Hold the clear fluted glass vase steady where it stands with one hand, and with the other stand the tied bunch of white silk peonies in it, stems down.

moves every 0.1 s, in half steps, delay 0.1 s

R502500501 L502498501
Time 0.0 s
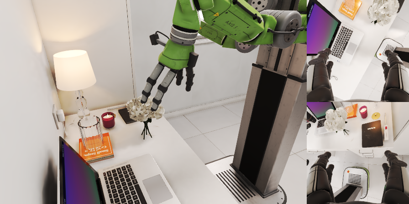C528 R531587513460578452457530585126t518426647i518574647m482574647r482426647e614555495 L509563373480596518568500573126t518574647i518426647m482426647r482574647e586527396

Rt500498499i500503499m500503499r500497499
Rt500490495i500510495m500510495r500490495
Rt500481488i500520489m500520489r500480489
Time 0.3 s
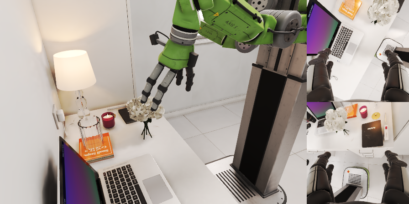C528 R531587513460578452457530585126t518425646i518575646m482575646r482425646e614555495 L509563373480596518568500573126t518574647i518426647m482426647r482574647e586527396

Rt500476483i500524484m500524484r500476484
Rt500481485i500520486m500520486r500480486
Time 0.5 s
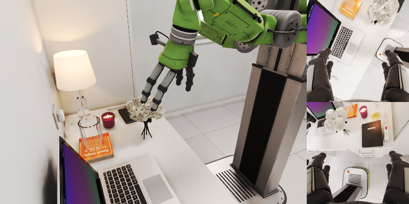C528 R531587513460578452457530585126t518412639i518587640m482587640r482413640e614555495 L509563373480596518568500573126t518574647i518426647m482426647r482574647e586527396

Rt500491491
hold
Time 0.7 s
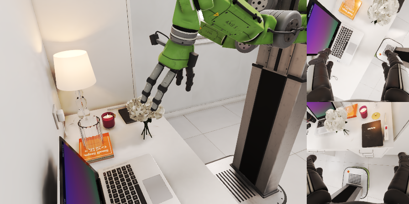C528 R531587513460578452457530585126t518401630i518597633m482597633r482403633e614555495 L509563373480596518568500573126t518574647i518426647m482426647r482574647e586527396

hold
hold
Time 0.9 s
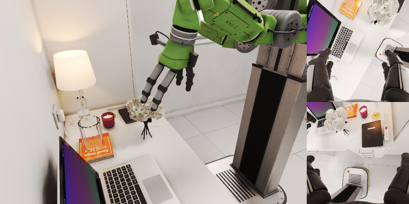C528 R531587513460578452457530585126t518399627i518602629m482602629r482398629e614555495 L509563373480596518568500573126t518574647i518426647m482426647r482574647e586527396

Re497506501
hold
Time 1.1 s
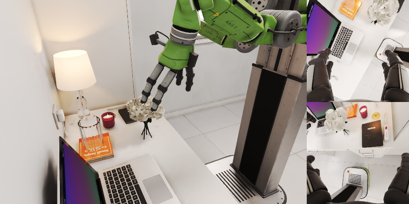C528 R531587513460578452457530585126t518400627i518602629m482602629r482398629e614555495 L509563373480596518568500573126t518574647i518426647m482426647r482574647e586527396

hold
hold
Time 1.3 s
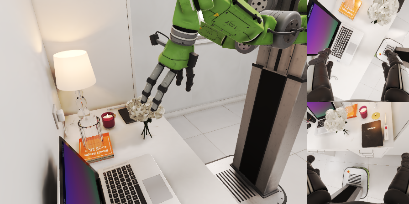C528 R531587513460578452457530585126t518400627i518602629m482602629r482398629e614556496 L509563373480596518568500573126t518574647i518426647m482426647r482574647e586527396

hold
R490488498505498493500 L497506501495506502500
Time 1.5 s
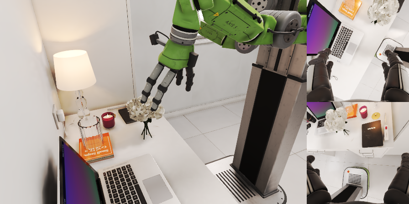C528 R531587513460578452457530585126t518400627i518602629m482602629r482398629e614556496 L509563373480596518568500573126t518574647i518426647m482426647r482574647e586527396

R477476493510496487500 L492514499489512502500
R501500503500500500500 L501498503500500500500
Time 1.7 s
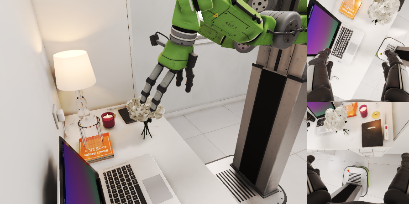C528 R529585512463580454457529585126t518400627i518602629m482602629r482398629e613556497 L508564372480597516570502571126t518574647i518426647m482426647r482574647e586527396

hold
hold
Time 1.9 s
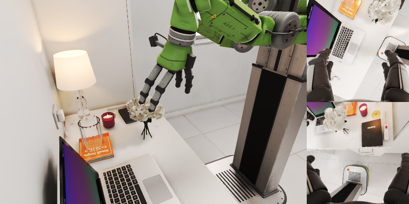C528 R530586513463580453457530585126t518400627i518602629m482602629r482398629e612556499 L508563373480597517569502572126t518574647i518426647m482426647r482574647e585528397

hold
hold
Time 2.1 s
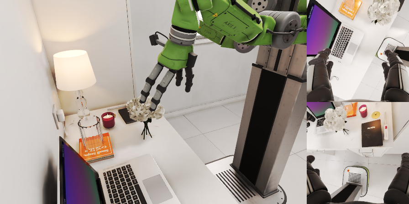C528 R530586513462579453457530585126t518400627i518602629m482602629r482398629e613556497 L509563373480596517569501572126t518574647i518426647m482426647r482574647e586527396

R498498499 L500500500
R479494498495494502500 L496506500493506502500
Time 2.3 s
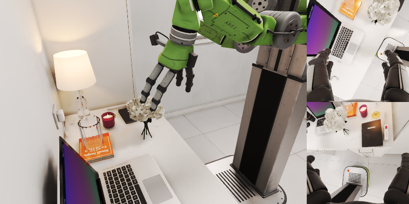C528 R530586512462579453457530585126t518400627i518602629m482602629r482398629e613556497 L509563373480596517569501572126t518574647i518426647m482426647r482574647e585527396

R454488497490488503500 L494514500489512502500
R426480493488484504500 L489520496481520504500
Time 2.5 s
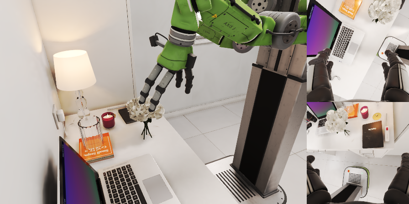C528 R528585512462579451455531584126t518400627i518602629m482602629r482398629e612556499 L508564372480597516570503571126t518574647i518426647m482426647r482574647e585528397

R409474486488484504500 L484524492477524504500
R408466471492488503500 L484526485477526504500
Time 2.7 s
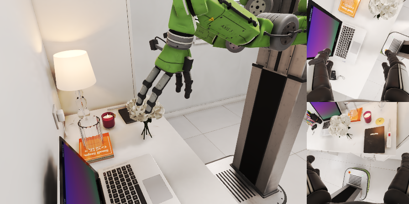C528 R518583510465575444449534579126t518400627i518602629m482602629r482398629e605557505 L506567371480597510576509564126t518574647i518426647m482426647r482574647e585529398

R415458454497492503500 L486524480476526506500
R430454436500496504500e446504522 L490522475474526505500e502510505
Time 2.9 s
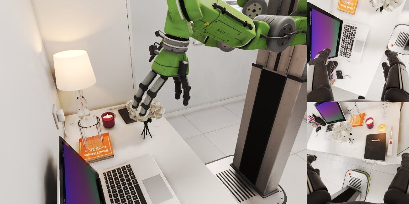C528 R508580507467574441445536576126t518400627i518602629m482602629r482398629e597557511 L504570369479598504582515555126t518574647i518426647m482426647r482574647e584530398

R445450425505500504500e473504509 L492520471474526505500e504512506
R460448416507504503500e468498500 L492518471476526506500e501506503
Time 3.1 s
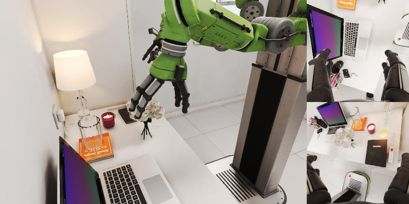C528 R501575499467574441444535575126t518400627i518602629m482602629r482398629e590557513 L503572366478597497587521545126t518574647i518426647m482426647r482574647e585531399

R469446409512508502500 L492516471476526506500
R479448404516512502500 L491514473476528506500
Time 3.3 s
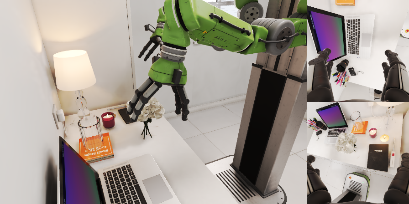C528 R497569490466576444445532577126t518400627i518602629m482602629r482398629e587556514 L502574363475597491590526534126t518574647i518426647m482426647r482574647e585532400

R488448403521514502500 L488512476476528506500
R502446402526518499500 L486512480476526506500
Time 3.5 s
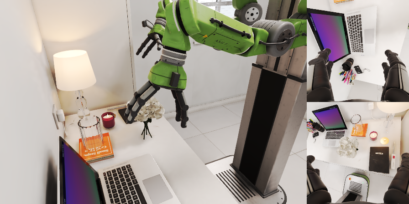C528 R495566483464579449448528581126t518400627i518602629m482602629r482398629e584555512 L501575361473595486592529525126t518574647i518426647m482426647r482574647e586534400

R516444403529520498500 L485512483476526506500
R530442406526520499500 L485510490476526506500
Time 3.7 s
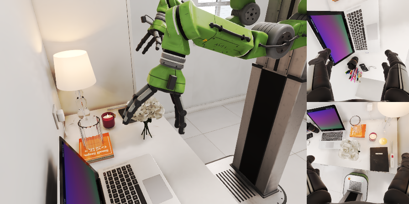C528 R495559470461584463455518588126t518400627i518602629m482602629r482398629e581552510 L498577358469593480594533510126t518574647i518426647m482426647r482574647e587535401

R538444412523516501500 L482506497476526506500
R542452424518512498500 L481504504478524507500
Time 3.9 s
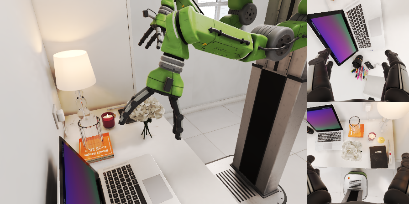C528 R498553460459587474462509592126t518400627i518602629m482602629r482398629e578548505 L496578356465590475593535498126t518574647i518426647m482426647r482574647e587537402

R542460435513508499500 L484502509481522505500
R537470450509504499500 L487502512485518505500
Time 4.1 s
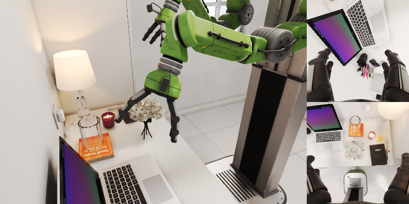C528 R502548453458589482466503594126t518400627i518602629m482602629r482398629e577543501 L494579357461588472592537487126t518574647i518426647m482426647r482574647e588539403

R530478462504502500500 L489500513488512504500
R518488481 L493498508493506502500
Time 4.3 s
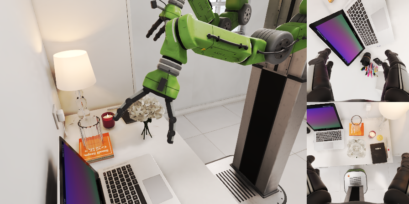C528 R506546448458590485467500594126t518400627i518602629m482602629r482398629e577539497 L492579358458586470591537480126t518574647i518426647m482426647r482574647e589540404

R508496495 L499500504497502501500
hold
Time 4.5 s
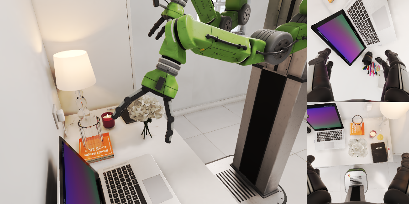C528 R507545446458590486467500594126t518400627i518602629m482602629r482398629e577538496 L491579358458585469590537477126t518574647i518426647m482426647r482574647e589541405

R502500501500500500500
hold
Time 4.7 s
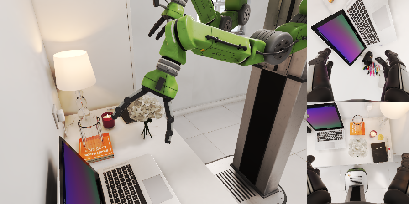C528 R507545446458590485467500594126t518400627i518602629m482602629r482398629e577538496 L491579358457585469590537477126t518574647i518426647m482426647r482574647e589541405

hold
R501498503
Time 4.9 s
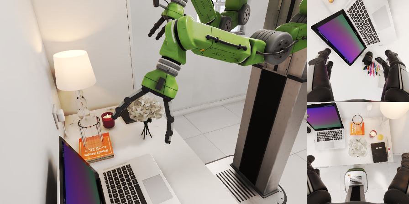C528 R507545446458590486467500594126t518400627i518602629m482602629r482398629e577537496 L491579358457585469590537477126t518574647i518426647m482426647r482574647e589541405

hold
L504496501
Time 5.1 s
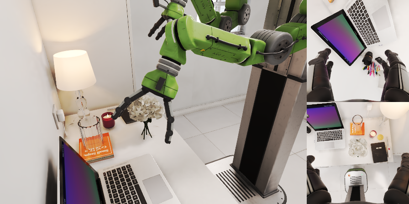C528 R507545446458590486467500594126t518400627i518602629m482602629r482398629e577537496 L491579358457585469590537477126t518574647i518426647m482426647r482574647e589541405

hold
L504498501
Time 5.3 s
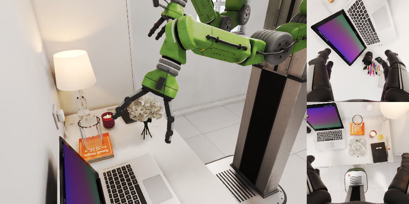C528 R507545446458590486467500594126t518400627i518602629m482602629r482398629e577537496 L492579358457585469590537477126t518574647i518426647m482426647r482574647e589541405

hold
hold
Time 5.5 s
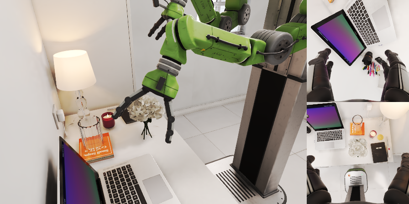C528 R507545446458590486467500594126t518400627i518602629m482602629r482398629e577537496 L492579358457585469590537477126t518574647i518426647m482426647r482574647e589541405

hold
R502502501e493508495 L501500503
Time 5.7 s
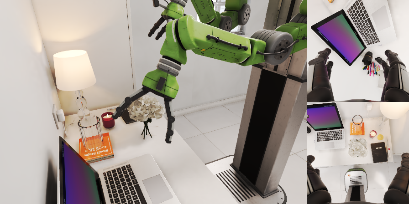C528 R507545446458590486467500594126t518400627i518602629m482602629r482398629e577537496 L492579358457585469590537477126t518574647i518426647m482426647r482574647e590541405

R502510501e493516495 L501508503
R502522501e497510497 L502522501e496524499
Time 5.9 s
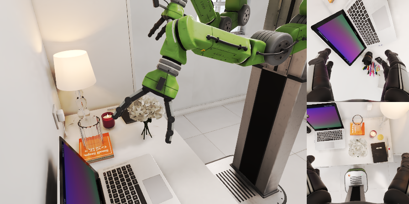C528 R507546446458590486467500594126t518400627i518602629m482602629r482398629e577538496 L492579359457585469590537477126t518574647i518426647m482426647r482574647e589542405

R502534501e498534499 L502532501e498534499
R503546503e495552496 L502544501e498546499
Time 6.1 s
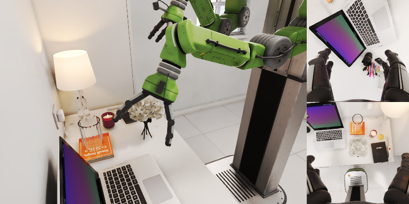C528 R507548446459590486467500594126t518400627i518602629m482602629r482398629e577540496 L492582358457585469590537477126t518574647i518426647m482426647r482574647e589544405

R503554503e496558499 L502554501e498554499
R501560503e500556500 L502560501e500554500
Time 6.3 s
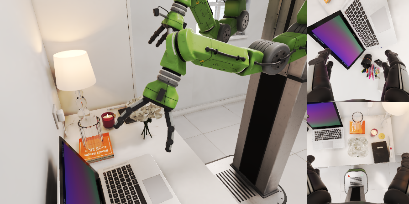C528 R507554446458590486467500594126t518400627i518602629m482602629r482398629e576546496 L492588358457585469590537477126t518574647i518426647m482426647r482574647e589549405

R502556501e500554500 L502556501e500550500
R502548501e498548499 L503548503e498546499
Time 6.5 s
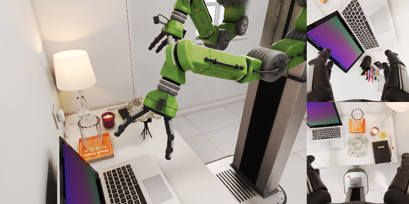C528 R507559446458590486467500594126t518400627i518602629m482602629r482398629e577552496 L492593358457585469590537477126t518574647i518426647m482426647r482574647e589555405

R504542501e498542499 L503540503e498544499
R504542501e498542499 L502540501e498544499
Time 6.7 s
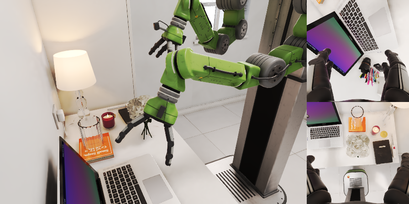C528 R507564446458590486467500594126t518400627i518602629m482602629r482398629e577557496 L492598358457585469590537477126t518574647i518426647m482426647r482574647e590560405

R502540501e496542499 L502540501e496542499
R501542503e496544499 L502544501e498544499
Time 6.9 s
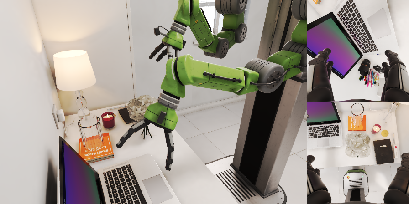C528 R507570446458590486467500594126t518400627i518602629m482602629r482398629e577562496 L492604358457585469590537477126t518574647i518426647m482426647r482574647e590565405

R501544503e498544499 L502544501e498544499
R502544501e498544499 L502544501e498544499
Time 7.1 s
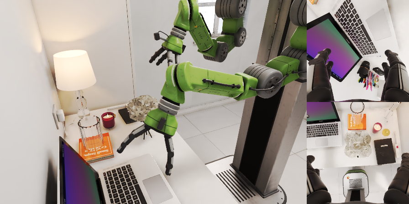C528 R507575446458590486467500594126t518400627i518602629m482602629r482398629e577566496 L492609358457585469590537477126t518574647i518426647m482426647r482574647e590569405

R502542501e498542499 L502540501e498542499
R502538501e496540499 L501538503e498540499
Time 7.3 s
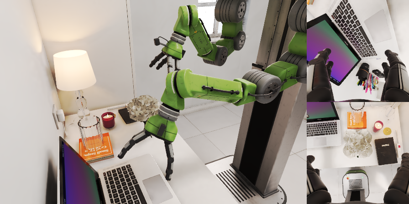C528 R507578446458590486467500594126t518400627i518602629m482602629r482398629e577571496 L492612358457585469590537477126t518574647i518426647m482426647r482574647e590574405

R502536501e496540499 L501536503e498540499
R502530501e497534497 L502530501e496538499
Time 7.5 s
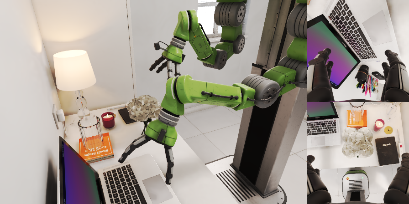C528 R507584446458590486467500594126t518400627i518602629m482602629r482398629e577575496 L492618358457585469590537477126t518574647i518426647m482426647r482574647e590578405

R501520503e497524497 L502518501e496528499
Re494512498
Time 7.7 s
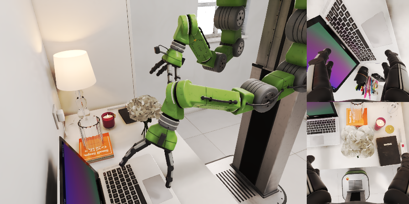C528 R507587446458590486467500594126t518400627i518602629m482602629r482398629e576579496 L492621358457585469590537478126t518574647i518426647m482426647r482574647e589583405

hold
hold
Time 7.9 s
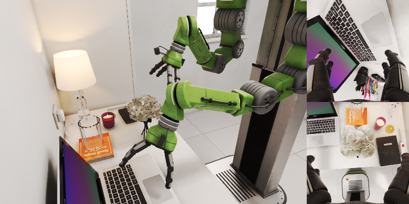C528 R507587446458590486467500594126t518400627i518602629m482602629r482398629e576581496 L492621358457585469590537477126t518574647i518426647m482426647r482574647e589584405

hold
R502504501t500501501i500499500m500499500r500501500
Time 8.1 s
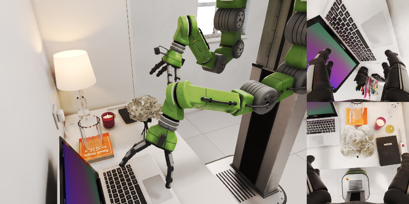C528 R507587446458590486467500594126t518400627i518602629m482602629r482398629e576581496 L492621358457585469590537477126t518574647i518426647m482426647r482574647e589584405

R496518499t500506505i500494503m500494503r500506503
R489538496
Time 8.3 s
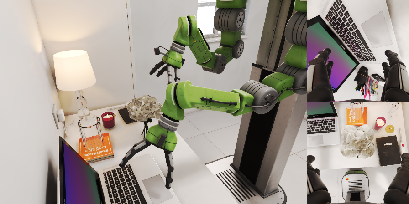C528 R507588446458590486467500594126t518400628i518601629m482601629r482399629e576581496 L492621358457585469590537477126t518574647i518426647m482426647r482574647e589584405

R479558494t500505504i500494503m500494503r500506503e497524503
R471572491i500496503m500496503r500504503e500524504
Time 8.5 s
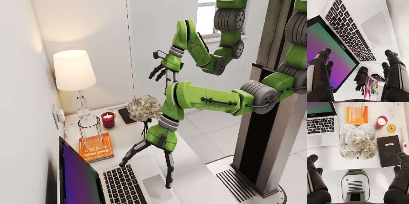C528 R505593445459590486467500594126t518405632i518595633m482595633r482405633e576583496 L492621358457585469590537477126t518574647i518426647m482426647r482574647e589584405

R471572491500500500500t500501501i500499500m500499500r500501500e497528503 Le498500499
R476562491
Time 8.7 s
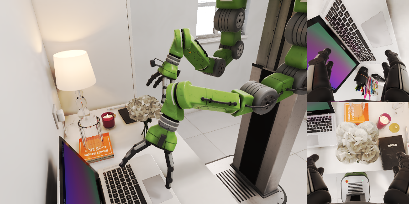C528 R502601444459590486467500594126t518406632i518593634m482593634r482407634e576585496 L492621358457585469590537477126t518574647i518426647m482426647r482574647e589585405

R479550492
R484542496
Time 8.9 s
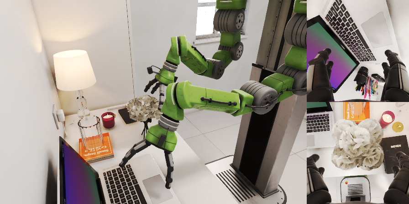C528 R500606443459590486467500595126t518406633i518593634m482593634r482407634e575588496 L492621358457585469590537477126t518574647i518426647m482426647r482574647e589584405

R488532498
R490524498
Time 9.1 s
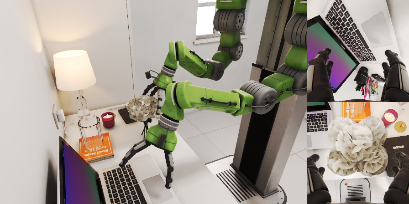C528 R497612443459590486467500595126t518406633i518592634m482592634r482408634e575590496 L492621358457585469590537477126t518574647i518426647m482426647r482574647e589584405

R496512499
R500504500
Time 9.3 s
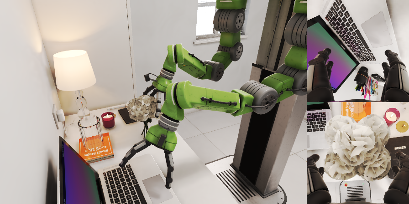C528 R496614442459590486467500594126t518406633i518592634m482592634r482408634e575591496 L492621358457585469590537477126t518574647i518426647m482426647r482574647e589584405

hold
hold
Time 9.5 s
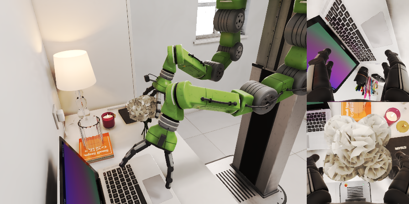C528 R496614442459590486467500594126t518406633i518592634m482592634r482408634e575591496 L492621358457585469590537477126t518574647i518426647m482426647r482574647e589584405

hold
hold
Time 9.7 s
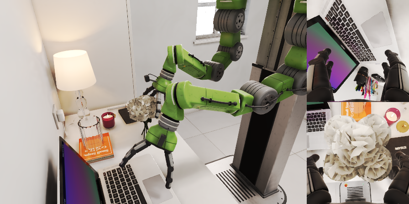C528 R496614442459590486467500594126t518406633i518592634m482592634r482408634e575591496 L492621358457585469590537477126t518574647i518426647m482426647r482574647e589584405

hold
R504498501
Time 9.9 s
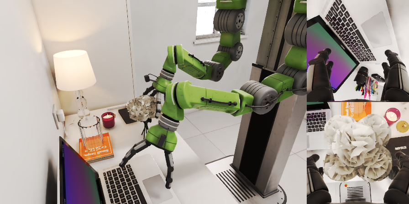C528 R496614442459590486467500594126t518406633i518592634m482592634r482408634e575591496 L492621358457585469590537477126t518574647i518426647m482426647r482574647e589584405

hold
hold
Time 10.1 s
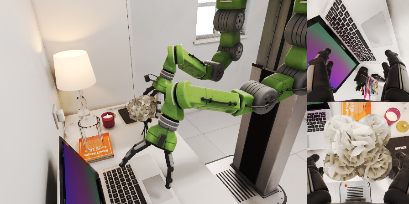C528 R496614442459590486467500594126t518406633i518592634m482592634r482408634e575591496 L492621358457585469590537477126t518574647i518426647m482426647r482574647e589584405

hold
Rt500505504i500495504m500495504r500505504
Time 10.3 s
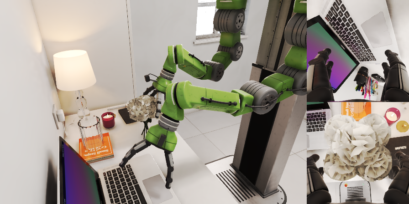C528 R496614442459590486467500594126t518406633i518592634m482592634r482408634e575591496 L492621358457585469590537477126t518574647i518426647m482426647r482574647e589584405

hold
hold
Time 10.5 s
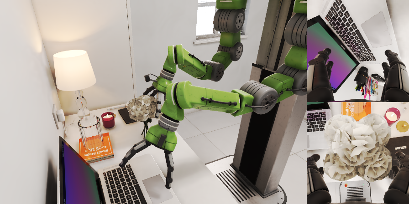C528 R496614442459590486467500594126t518408635i518591636m482591636r482409636e575591496 L492621358457585469590537477126t518574647i518426647m482426647r482574647e589584405

Rt500504504i500495504m500495504r500505504
Rt500504503i500495504m500495504r500505504
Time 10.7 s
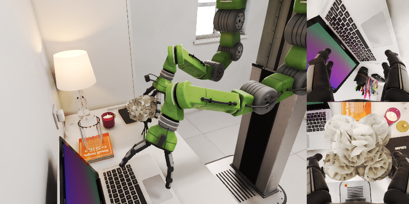C528 R496614442459590486467500594126t518411637i518588638m482588638r482412638e575591496 L492621358457585469590537477126t518574647i518426647m482426647r482574647e589584405

Rt500505504i500495504m500495504r500505504
Rt500506504i500494504m500494504r500506504
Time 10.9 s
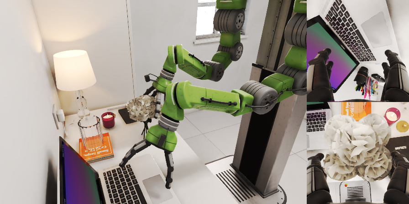C528 R496614442459590486467500594126t518413639i518586640m482586640r482414640e575591496 L492621358457585469590537477126t518574647i518426647m482426647r482574647e589584405

Rt500505503i500493504m500493504r500507504
Rt500505503i500492504m500492504r500508504
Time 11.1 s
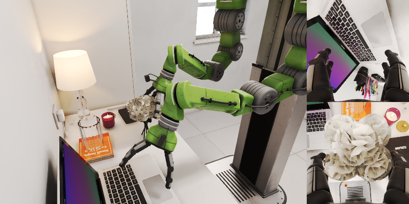C528 R496614442459590486467500594126t518417642i518582642m482582643r482418643e575591496 L492621358457585469590537477126t518574647i518426647m482426647r482574647e589584405

Rt500504502i500498501m500493503r500507503
Rt500503502m500494502r500502501
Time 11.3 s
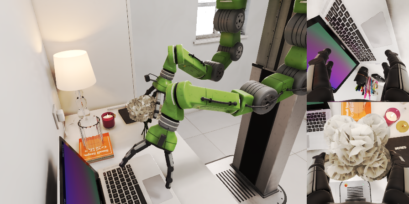C528 R496614442459590486467500594126t518419643i518580644m482578644r482421644e575591496 L492621358457585469590537477126t518574647i518426647m482426647r482574647e589584405

Rt500501500i500494502m500497501r500505502
Rt500504501i500486505m500490503r500512504
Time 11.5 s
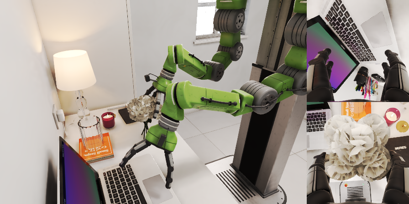C528 R497614442459590486467500594126t518420644i518580644m482576645r482422644e575591496 L492621358457585469590537477126t518574647i518426647m482426647r482574647e589584405

Rt500509503i500480507m500483505r500519506
R501486503t500511504i500480507m500482506r500521507 L498500506497504501500
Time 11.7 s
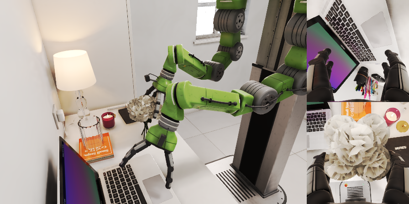C528 R496614442459590486467500594126t518421644i518577645m482574646r482423645e575591496 L492621358457585469590537477126t518574647i518426647m482426647r482574647e589584405

R499462502i500482506 L491500512493510502500
R498432499i500484505m500486504r500520506 L483502521488516504500
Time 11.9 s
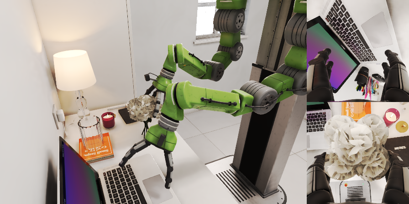C528 R496612442459590486467500594126t518423644i518574646m482571647r482424645e575591496 L491622359456584468589537475126t518574647i518426647m482426647r482574647e589585405

R496408499 L474502533483520506500
R490394498 L471502542478524507500
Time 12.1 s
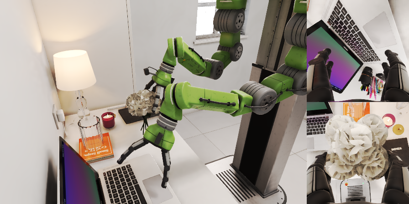C528 R496604442459590486467500594126t518425645i518572646m482570647r482426646e573588495 L489622361453582467587537468126t518574647i518426647m482426647r482574647e590586406

R484392496 L468502550478526507500
R479394494 L468502556478526507500
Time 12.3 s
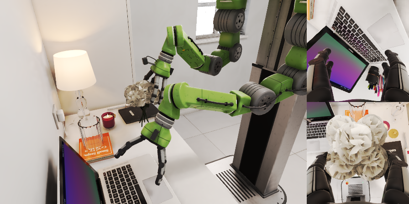C528 R495593442459590486467500594126t518426645i518571647m482569648r482428647e570582492 L485622366448578465583535457126t518574647i518426647m482426647r482574647e590587408

R471396493500502500500 L465502562478524507500
R461400489i500489503m500489503 L465500568478524507500
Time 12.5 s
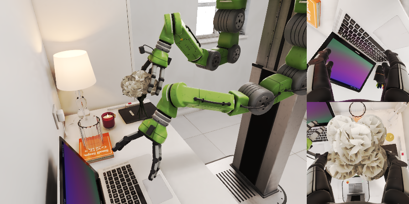C528 R492582441459590486467500595126t518427646i518570647m482568648r482429647e566574489 L481622372444574464578533447126t518574647i518426647m482426647r482574647e591589411

R453406484 L465496572479526509500
R441414481 L466498577479526509500e503506525
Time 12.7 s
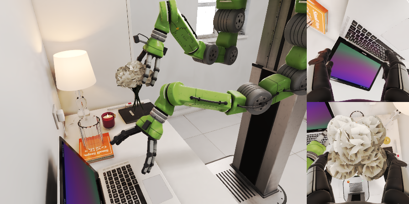C528 R487572439459590486468500595125t518428646i518569648m482567648r482430648e561566486 L477622379439570463572530437126t518574647i518426647m482426647r482574647e591590414

R431424478497502501500e466460483 L466498577477524508500e499502525
R420438473t500504501 L467496579477524508500
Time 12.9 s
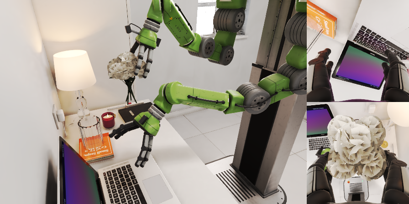C528 R480563437459590486468500595123t518428646i518568648m482566649r482431648e555557483 L473622387433565464565527429126t518574647i518426647m482426647r482574647e591591416

R410456472 L471500581479526509500
R403470469 L471496581479526509500
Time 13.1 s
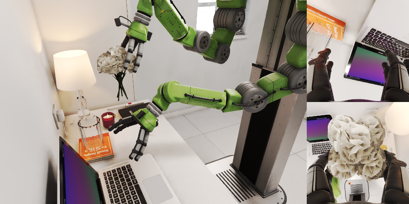C528 R474558435459590486469500595122t518429646i518567648m482566649r482432648e549549479 L470622394430562464559523423126t518574647i518426647m482426647r482574647e591591419

R402490466499500504500m500491502r500511503 L475496580479526509500
R402504466t500503501 L478494579479526509500
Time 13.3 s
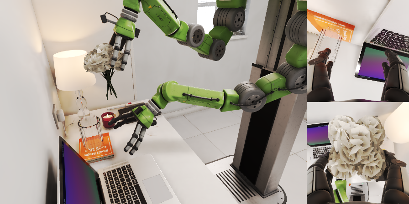C528 R461555431460591487469500595120t518430646i518566648m482565649r482433648e541542476 L466621405424556467549517415126t518574647i518426647m482426647r482574647e591592421

R403520467i500494502 L483494577479524509500
R415536471498502506500 L486494570481524510500
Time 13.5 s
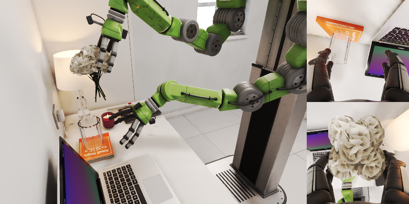C528 R450556427461591487469500595120t518430647i518565649m482565649r482434649e534537473 L463621413419551470540512409126t518574647i518426647m482426647r482574647e591593424

R433550478t500503501r500509502 L489494560483522511500
R455554485m500492502 L494494549486518509500
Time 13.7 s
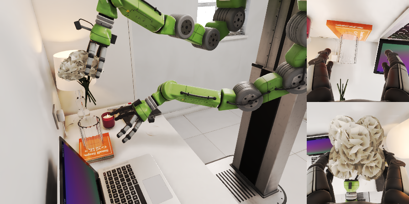C528 R442560424460591487470500595119t518430647i518565649m482564649r482434649e529532471 L461620420415546474532506406126t518574647i518426647m482426647r482574647e591594426

R476552491 L498494538489514506500
R491540495t500503501 L499496523492510503500
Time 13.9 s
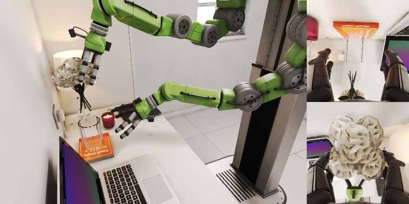C528 R437566423460591487470500595118t518430647i518565649m482564649r482435649e526531470 L460620425412542477527502404126t518574647i518426647m482426647r482574647e592595427

R499522497 L502498511
hold
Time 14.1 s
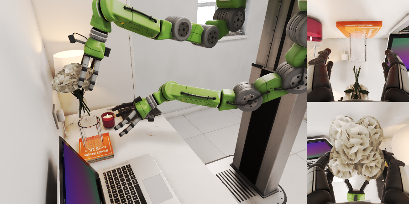C528 R436569422459590487470500595117t518431647i518564649m482563649r482435649e526534470 L460620427411541479524500403126t518574647i518426647m482426647r482574647e592595427

hold
R504500501
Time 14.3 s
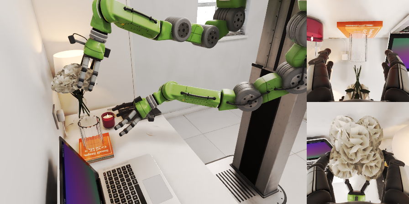C528 R436570422459590487470500595117t518431647i518564649m482563649r482435649e526535470 L460620428411541479523500403126t518574647i518426647m482426647r482574647e592595427

hold
hold
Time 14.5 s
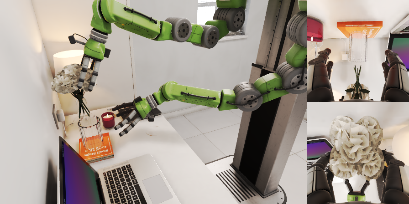C528 R436570422459590487470500595116t518431647i518564650m482563650r482436649e526535470 L460620428411541479523500403126t518574647i518426647m482426647r482574647e592595427

Rt500509503i500487500m500484501r500517501 L503498499
Rt500513503m500484500
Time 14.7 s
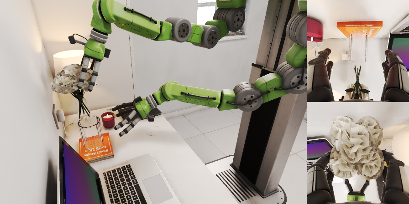C528 R436570422458590487470500595116t518431647i518563650m482562650r482436649e526535470 L460620428411541479523500403126t518574647i518426647m482426647r482574647e592595427

Rm500484500
hold
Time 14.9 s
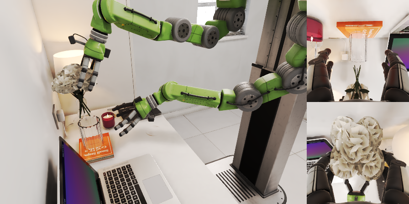C528 R436570422458590486470500595110t518434648i518560649m482561648r482439649e526535470 L460620427411541479523500403126t518574647i518426647m482426647r482574647e592595427

Rm500485502
L498500499t500497500i500503500m500503500r500497500
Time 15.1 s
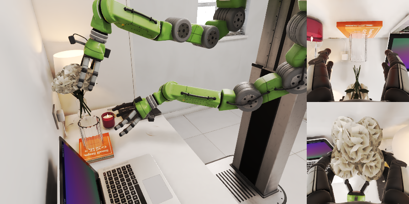C528 R436570422458590487470500595107t518436648i518559648m482559648r482441649e526535470 L460620427411541479523500403126t518574647i518426647m482426647r482574647e592595427

Ri500491501 L485508494t500495500i500505500m500505500r500495500
R506498500 L465516491t500495500i500505500m500505500r500495500
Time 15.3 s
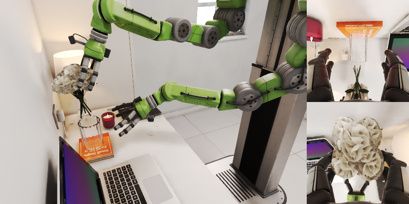C528 R436570422458590486470500595105t518437649i518558649m482559648r482442649e526535470 L459620427411541479524500403126t518572647i518428647m482428647r482572647e592595427

R506502500 L444524485499500502500t500496500i500504500m500504500r500496500
L430530481t500497500i500505500m500504500r500495500
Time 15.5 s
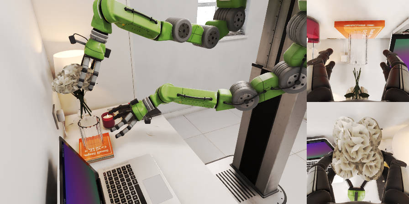C528 R436570422458590486470500595104t518438649i518558648m482558648r482442649e526535470 L455622426411541479524500403122t518569647i518431647m482431647r482569647e588594427

R504504501 L432528482t500497500m500504500
R504504500 L439520485500500500500t500497500i500504500m500504500r500496500
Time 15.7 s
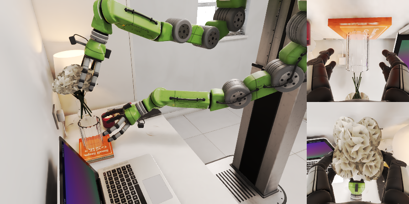C528 R436570422458590486470500595103t518438649i518557649m482558649r482443649e526536470 L446626424411540478524500403116t518567647i518434647m482434647r482566647e581592427

R506504500t500505501m500487501 L449514487t500497500i500504500m500504500r500496500
L459508489t500497500i500504500m500504500r500496500
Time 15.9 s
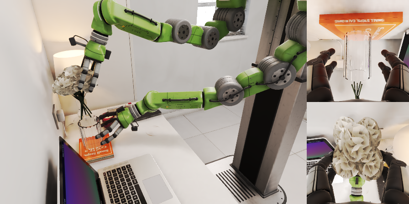C528 R436571422458590486470501595102t518438649i518557649m482557649r482443649e526536470 L440628422411540478524500403112t518565647i518437647m482436647r482563647e573588427

R506502502500498500500 L467506491500500500500t500497500i500504500m500504500r500496500
L477504493t500497500i500504500m500504500r500496500
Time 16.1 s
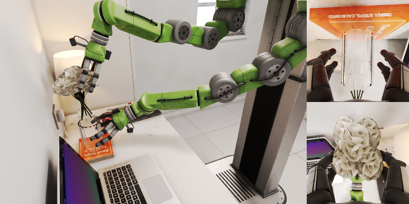C528 R437572422458590486470500595102t518438649i518556649m482556649r482443649e526537470 L436629421411540478524500403109t518563647i518439647m482438647r482561647e567584427

R504504501 L489500496t500497500i500504500m500504500r500496500
R504502500 Lt500497500i500504500m500504500r500496500
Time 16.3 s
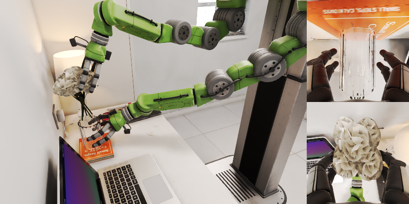C528 R437572422459590486469501595101t519438649i518555649m482555649r482443649e526537470 L433630420411540478524500403103t518561647i518441647m482441647r482559647e563581427

R506502500 Lt500497500i500504500m500504500r500496500
R506500500 Lt500497500i500504500m500504500r500496500
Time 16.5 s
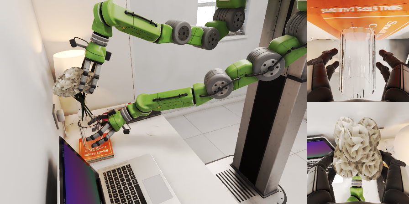C528 R437573422459590486469501595100t519439649i518555649m482555649r482444649e526538470 L433630420411540478524500403099t518559647i518444647m482443647r482556647e562580427

R504502500 Lt500497500i500504500m500504500r500496500
R504502501 Lt500496500i500504500m500504500r500496500
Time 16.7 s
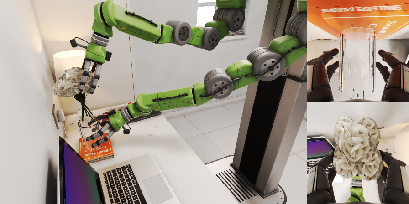C528 R437573422459590486469501595100t519439649i518555649m482555649r482444649e526538470 L433630420411540478524500403095t518557647i518446647m482446647r482554647e562580427

Lt500496500i500505500m500504500r500495500
Lt500496500i500505500m500504500r500495500
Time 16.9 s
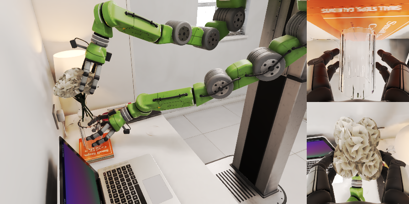C528 R437573422459590486469500595100t519439649i518555649m482555649r482444649e526538470 L433630420411540478524500403090t518554647i518448647m482448647r482552647e562580427

Lt500497500i500505500m500505500r500495500
Lt500497500i500499500r500495500
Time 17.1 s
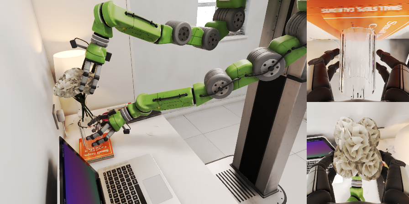C528 R437573422459590486469501595099t519439649i518555649m482555649r482444649e526538470 L433630420411540478524500403086t518552647i518450647m482450647r482549647e562580427

Lt500496500i500499500m500499500r500501500
Lt500496500
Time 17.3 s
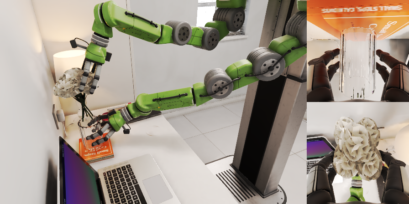C528 R437573422459590486469501595099t519439649i518554649m482555649r482444649e526538470 L433630420411540478524500403085t518551647i518450647m482450647r482549647e562580427

L507494498t500500499i500502500m500502500r500498500
R507498498 Lt500496500i500509500m500511500r500491500
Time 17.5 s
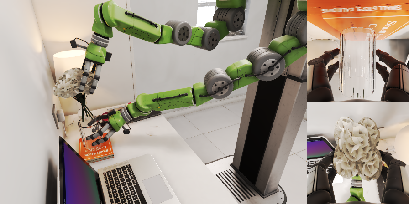C528 R437573422459590486469501595099t519439649i518554649m482555649r482444649e526538470 L433630420411540478524500403085t518549647i518449647m482449647r482549647e562580427

Lt500491500i500517500m500518499r500484499
Rm500489502 L506494500t500488500i500519499m500521499r500481499
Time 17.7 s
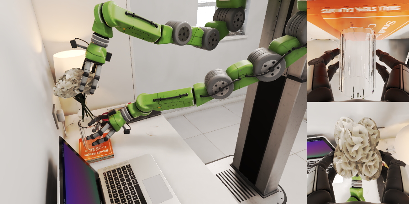C528 R437573422459590486469501595099t519439649i518554649m482554649r482444649e526538470 L433630420411540478524500403084t518550646i518450647m482450647r482548647e562580427

hold
Rt500503501 Lm500519499
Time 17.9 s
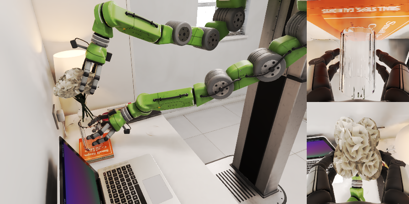C528 R437573422459590486469501595099t519439649i518554649m482554649r482444649e526538470 L433630420411540478524500403081t518549647i518452647m482452647r482548647e562580427

R503504503 Lm500518499
R502518505
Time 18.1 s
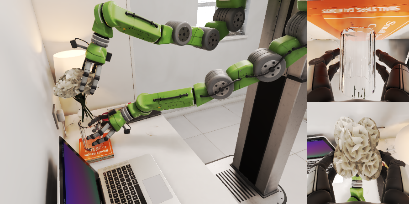C528 R437573422459590486469501595099t519439649i518554649m482554649r482444649e526538470 L433630420411540478524500403081t518549647i518452647m482452647r482548647e563580427

R502536507501500503500
R503554503
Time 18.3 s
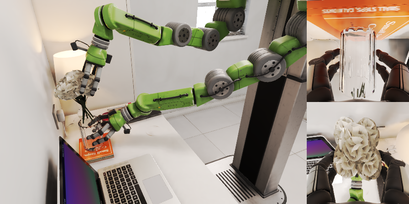C528 R437576422459590486469500595099t519439649i518554649m482554649r482444649e526540470 L433630420411540478524500403081t518549647i518452647m482452647r482548647e563580427

R504568501
R504572500
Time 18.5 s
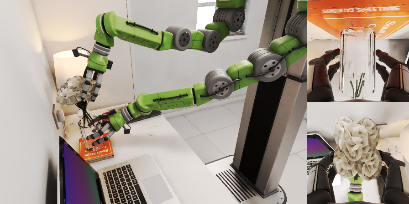C528 R437583423458590487469500595099t519439649i518554649m482554649r482444649e527544471 L433630420411541478524500403081t518549647i518452647m482452647r482548647e562580427

R504568501
R506560502
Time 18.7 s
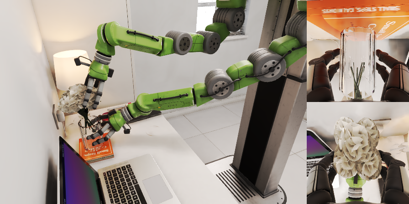C528 R436591423458590487469500595099t519439649i518554649m482554649r482444649e528549471 L433630420411541478524500403081t518549647i518452647m482452647r482548647e562580427

R504550501e500532500
R504540500
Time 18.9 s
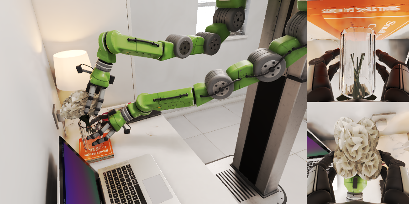C528 R437597423458590487469500595098t519439649i518553649m482554649r482444649e528552471 L433630420411541478524500403081t518549647i518452647m482452647r482548647e562580427

R504534500
R504526501
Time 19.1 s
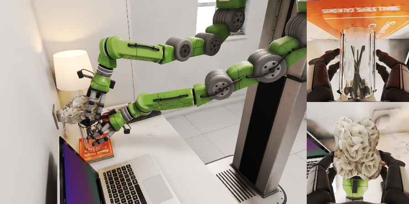C528 R436601423458590487469500595098t519439649i518553649m482554650r482444649e528556471 L433630420411541478524500403081t518549647i518452647m482452647r482548647e563581427

R504518501
R504514501500502500500
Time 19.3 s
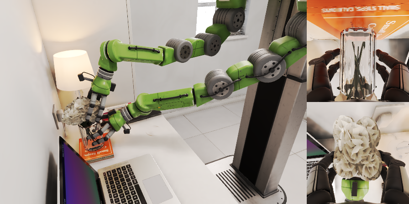C528 R437604423458590487469500595098t519439649i518553649m482554649r482444649e529557472 L433630420411540478524500403081t518549647i518452647m482452647r482548647e562580427

R504512501
hold
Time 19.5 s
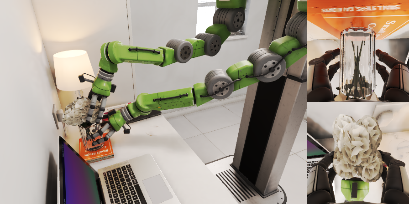C528 R437605423458590487470500595098t519439649i518553649m482553650r482444649e529558472 L433630420411541478524500403081t518549647i518452647m482452647r482548647e562580427

hold
hold
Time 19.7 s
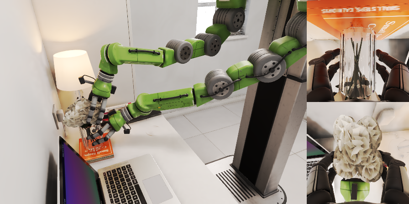C528 R437606423458590487470500595097t519439650i518553649m482553650r482445649e529558472 L433630420411541478524500403081t518549647i518452647m482452647r482548647e562580427

hold
Rt500501500i500499500m500495500r500505500
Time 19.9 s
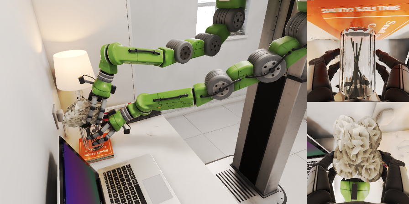C528 R437606423458590487470500595097t519439650i518552649m482553650r482445649e529558472 L433630420411541478524500403081t518549647i518452647m482452647r482548647e563581427

R504498501t500501500i500499500m500499500r500501500
R506498502t500499500i500501500m500501500r500499500
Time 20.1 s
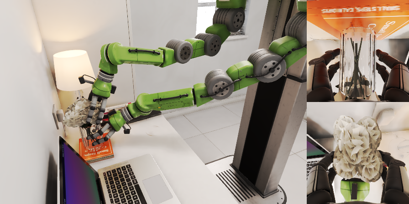C528 R437606423458590487470500595098t519439649i518553649m482554649r482445649e529558472 L433630420411541478524500403081t518549647i518452647m482452647r482548647e563581427

R506500500t500498500i500502500m500501500r500498500
R506500500t500498500i500503500m500502501r500498501
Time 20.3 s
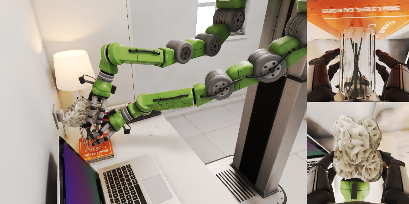C528 R437606423458590487470500595099t519438649i518553649m482555649r482443649e529558472 L433630420411540478524500403081t518549647i518452647m482452647r482548647e563581427

R508500501t500497500i500503500m500502501r500497501
Rt500491499i500513500m500512500r500489500
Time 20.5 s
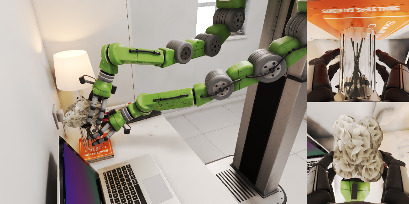C528 R437606423458590487470500595103t519436649i518555649m482557650r482441649e529559472 L433630420411540478524500403081t518549647i518452647m482452647r482548647e563581427

R507496503t500485495i500519497m500520495r500482495
R513480505t500481491i500526492m500526490r500476490
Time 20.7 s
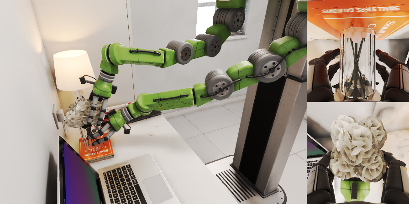C528 R437606423458590487470500595110t519432649i518559649m482560650r482438650e530559472 L433630420411540478524500403081t518549647i518452647m482452647r482548647e563581427

R521458506t500481488i500523488m500526486r500477487
R529434507t500484488i500521487m500522486r500478486
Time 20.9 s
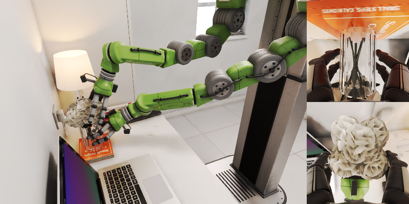C528 R439604423458590487470500595126t519418643i518578645m482579644r482421644e530560472 L433630420411540478524500403081t518549647i518452647m482452647r482548647e563581427

R535420509t500485488i500520487m500520487r500480487
R537412510t500488490i500516490
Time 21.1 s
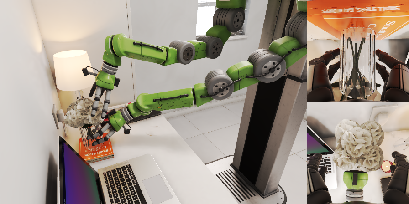C528 R442597424457589487470500595126t519408635i518590637m482592636r482408636e532560473 L433630420411540478524500403081t518549647i518452647m482452647r482548647e563581427

R537412510t500493494m500507495
R535420509i500503497
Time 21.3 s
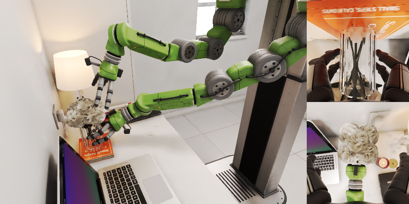C528 R445587425457589486470500595126t519400628i518601630m482602629r482399629e533558473 L433630420411540478524500403081t518549647i518452647m482452647r482548647e563581427

R531430510503500499500
R525442508
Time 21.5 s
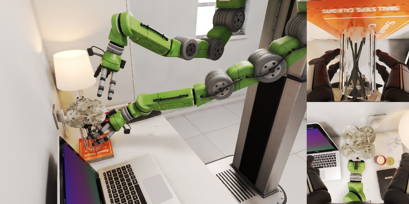C528 R449580426457589487470500595126t519398627i518602629m482602629r482398629e535555473 L433630420411540478524500403081t518549647i518452647m482452647r482548647e563581427

R519456505
R512476502
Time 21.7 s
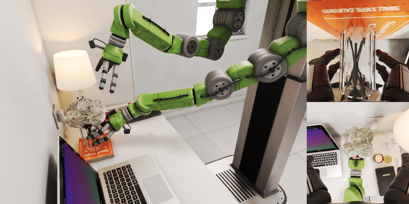C528 R451574427457589487470499595126t519398627i518602629m482602629r482398629e536553473 L433630420411540478524500403081t518549647i518452647m482452647r482548647e563581427

R506490500
hold
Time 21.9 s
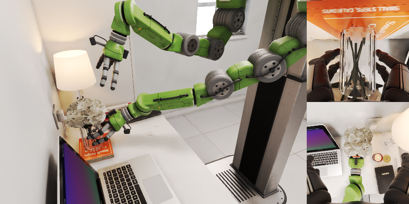C528 R451572427458590487470499595126t519398627i518602629m482603629r482398629e536551473 L433630420411540478524500403081t518549647i518452647m482452647r482548647e563581427

hold
Lt500494500i500508500m500509500r500490500
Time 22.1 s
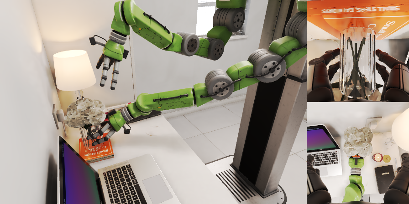C528 R451572427458590487470499595126t519398627i518602629m482603629r482398629e536551473 L433630420411540478524500403081t518549647i518452647m482452647r482548647e563581427

L507494498t500499500i500500501m500500501r500500501
L509494499t500501500i500499500m500499500r500501500
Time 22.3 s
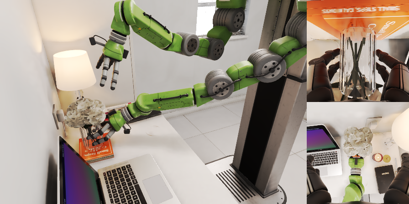C528 R451572427458590487470499595126t519398627i518602629m482603629r482398629e536551473 L433630420411540478524500403081t518549647i518452647m482452647r482548647e563581427

L511494500t500502500i500499500m500499500r500502500
L528494506t500503500i500499500m500499500r500502500
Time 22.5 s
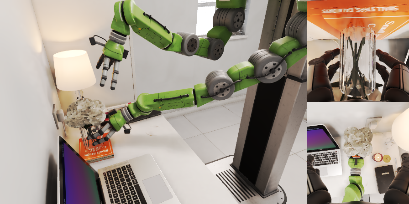C528 R451572427458590487470499595126t519398627i518602629m482603629r482398629e536551473 L433629420411540478524500403084t519550647i518450647m482450647r482549647e563581427

L551494511t500503500i500498500m500498500r500503500
L577490517t500508500i500492500m500492500r500509500
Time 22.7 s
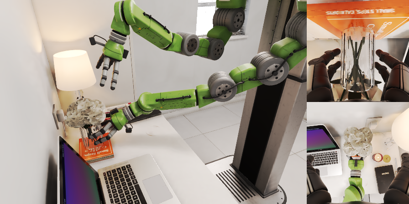C528 R451572427458590487470499595126t519398627i518602629m482603629r482398629e536551473 L437629421411540478524500403086t519552647i518450647m482449647r482551647e566583427

L591482520t500512500i500487500m500487500r500514499
L596476522t500513500i500483499m500483499r500517499
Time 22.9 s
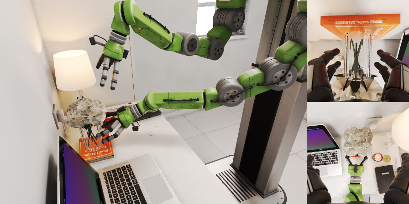C528 R451572427458590487470499595126t519398627i518602629m482603629r482398629e536551473 L445627423411541478524500403095t519556647i518445647m482445647r482556647e574589427

L595470522t500515500i500483499m500484499r500516499
R502498501 L585468520
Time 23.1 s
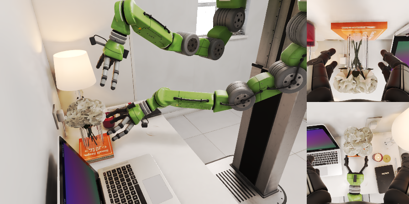C528 R452572427458590487470499595126t519398627i518602629m482603629r482398629e536551473 L455624426411540478524500403115t519565647i518435647m482434647r482567647e585594427

L569468516
L553470512
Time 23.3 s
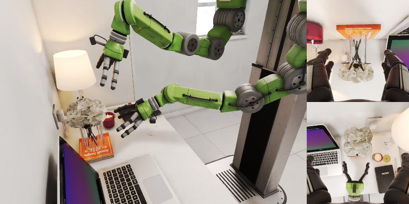C528 R452572427458590487470499595126t519398627i518602629m482603629r482398629e536551473 L464621428411540478524500403126t519573647i518426646m482427646r482574646e594597427

L541476510
L524486505
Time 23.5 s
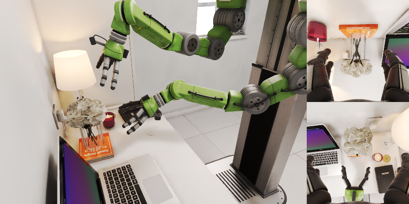C528 R451572427458590487470499595126t519398627i518602629m482603629r482398629e535550473 L469618429411540478524500403126t519574647i518426646m482426646r482574646e599598427

hold
L502498501
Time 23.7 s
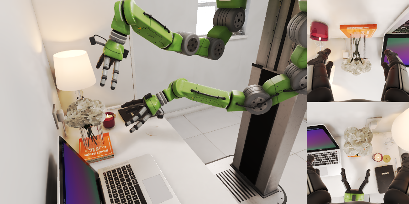C528 R451572427458590487470499595126t519398627i518602629m482603629r482398629e535550473 L470617429411540478524500403126t519574647i518426646m482426646r482574646e601598427

hold
hold
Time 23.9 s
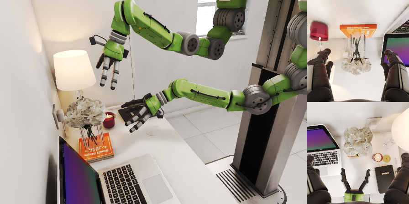C528 R451572427458590487470499595126t519398627i518602629m482603629r482398629e536551473 L470617429411540478524500403126t519574647i518426646m482426646r482574646e601598427

hold
L502500501
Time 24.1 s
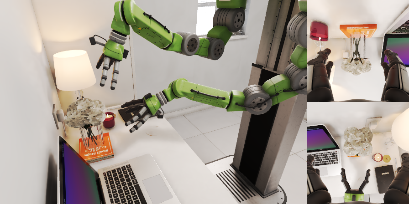C528 R451572427458590487470499595126t519398627i518602629m482603629r482398629e536551473 L470617429411540478524500403126t519574647i518426646m482426646r482574646e601598427

L499500502
hold
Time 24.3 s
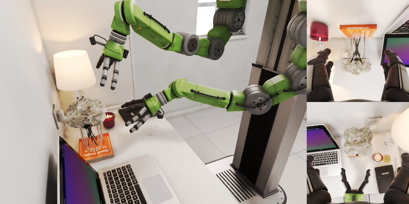C528 R451572427458590487470499595126t519398627i518602629m482603629r482398629e536551473 L470617429411540478524500403126t519574647i518426646m482426646r482574646e601598427

hold
L502500501
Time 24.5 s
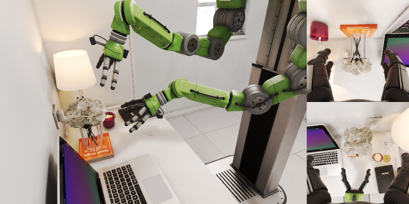C528 R451572427458590487470499595126t519398627i518602629m482603629r482398629e536551473 L470617430411540478524500403126t519574647i518426646m482426646r482574646e601598427

hold
hold
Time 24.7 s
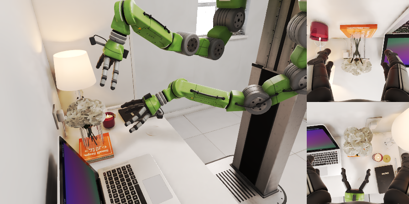C528 R451572427458590487470499595126t519398627i518602629m482603629r482398629e536551473 L470617430411540478524500403126t519574647i518426646m482426646r482574646e601598427

hold
hold
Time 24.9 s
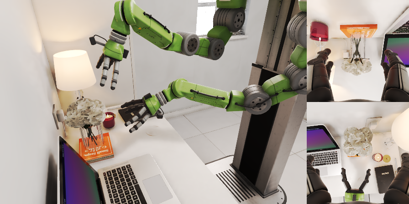C528 R451572427458590487470499595126t519398627i518602629m482603629r482398629e536551473 L470617430411540478524500403126t519574647i518426646m482426646r482574646e601598427

hold
hold
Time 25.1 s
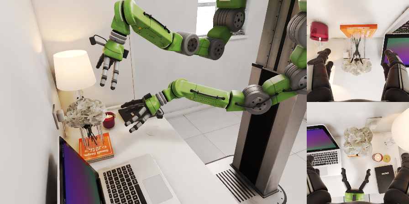C528 R451572427458590487470499595126t519398627i518602629m482603629r482398629e536551473 L470617430411540478524500403126t519574647i518426646m482426646r482574646e601598427

hold
hold
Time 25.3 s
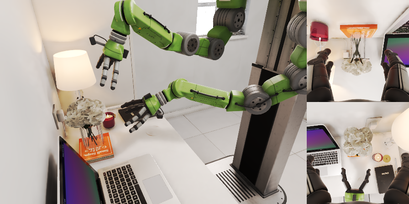C528 R451572427458590487470499595126t519398627i518602629m482603629r482398629e536551473 L470617430411540478524500403126t519574647i518426646m482426646r482574646e601598427

hold
hold
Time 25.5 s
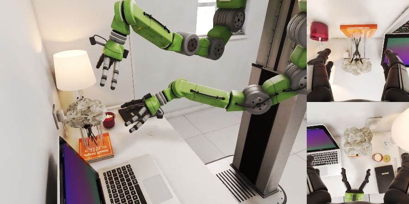C528 R451572427458590487470499595126t519398627i518602629m482603629r482398629e536551473 L470617430411540478524500403126t519574647i518426646m482426646r482574646e601598427

hold
hold
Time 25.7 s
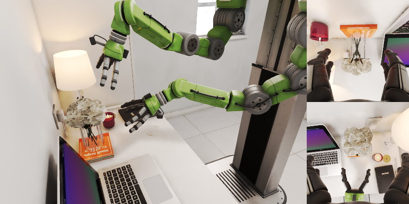C528 R451572427458590487470499595126t519398627i518602629m482603629r482398629e536551473 L470617430411540478524500403126t519574647i518426646m482426646r482574646e601598427

hold
hold
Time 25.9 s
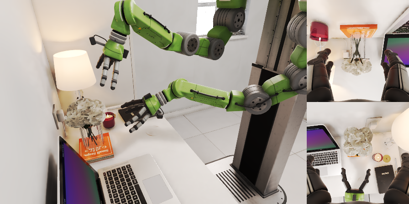C528 R451572427458590487470499595126t519398627i518602629m482603629r482398629e536551473 L470617430411540478524500403126t519574647i518426646m482426646r482574646e601598427

done
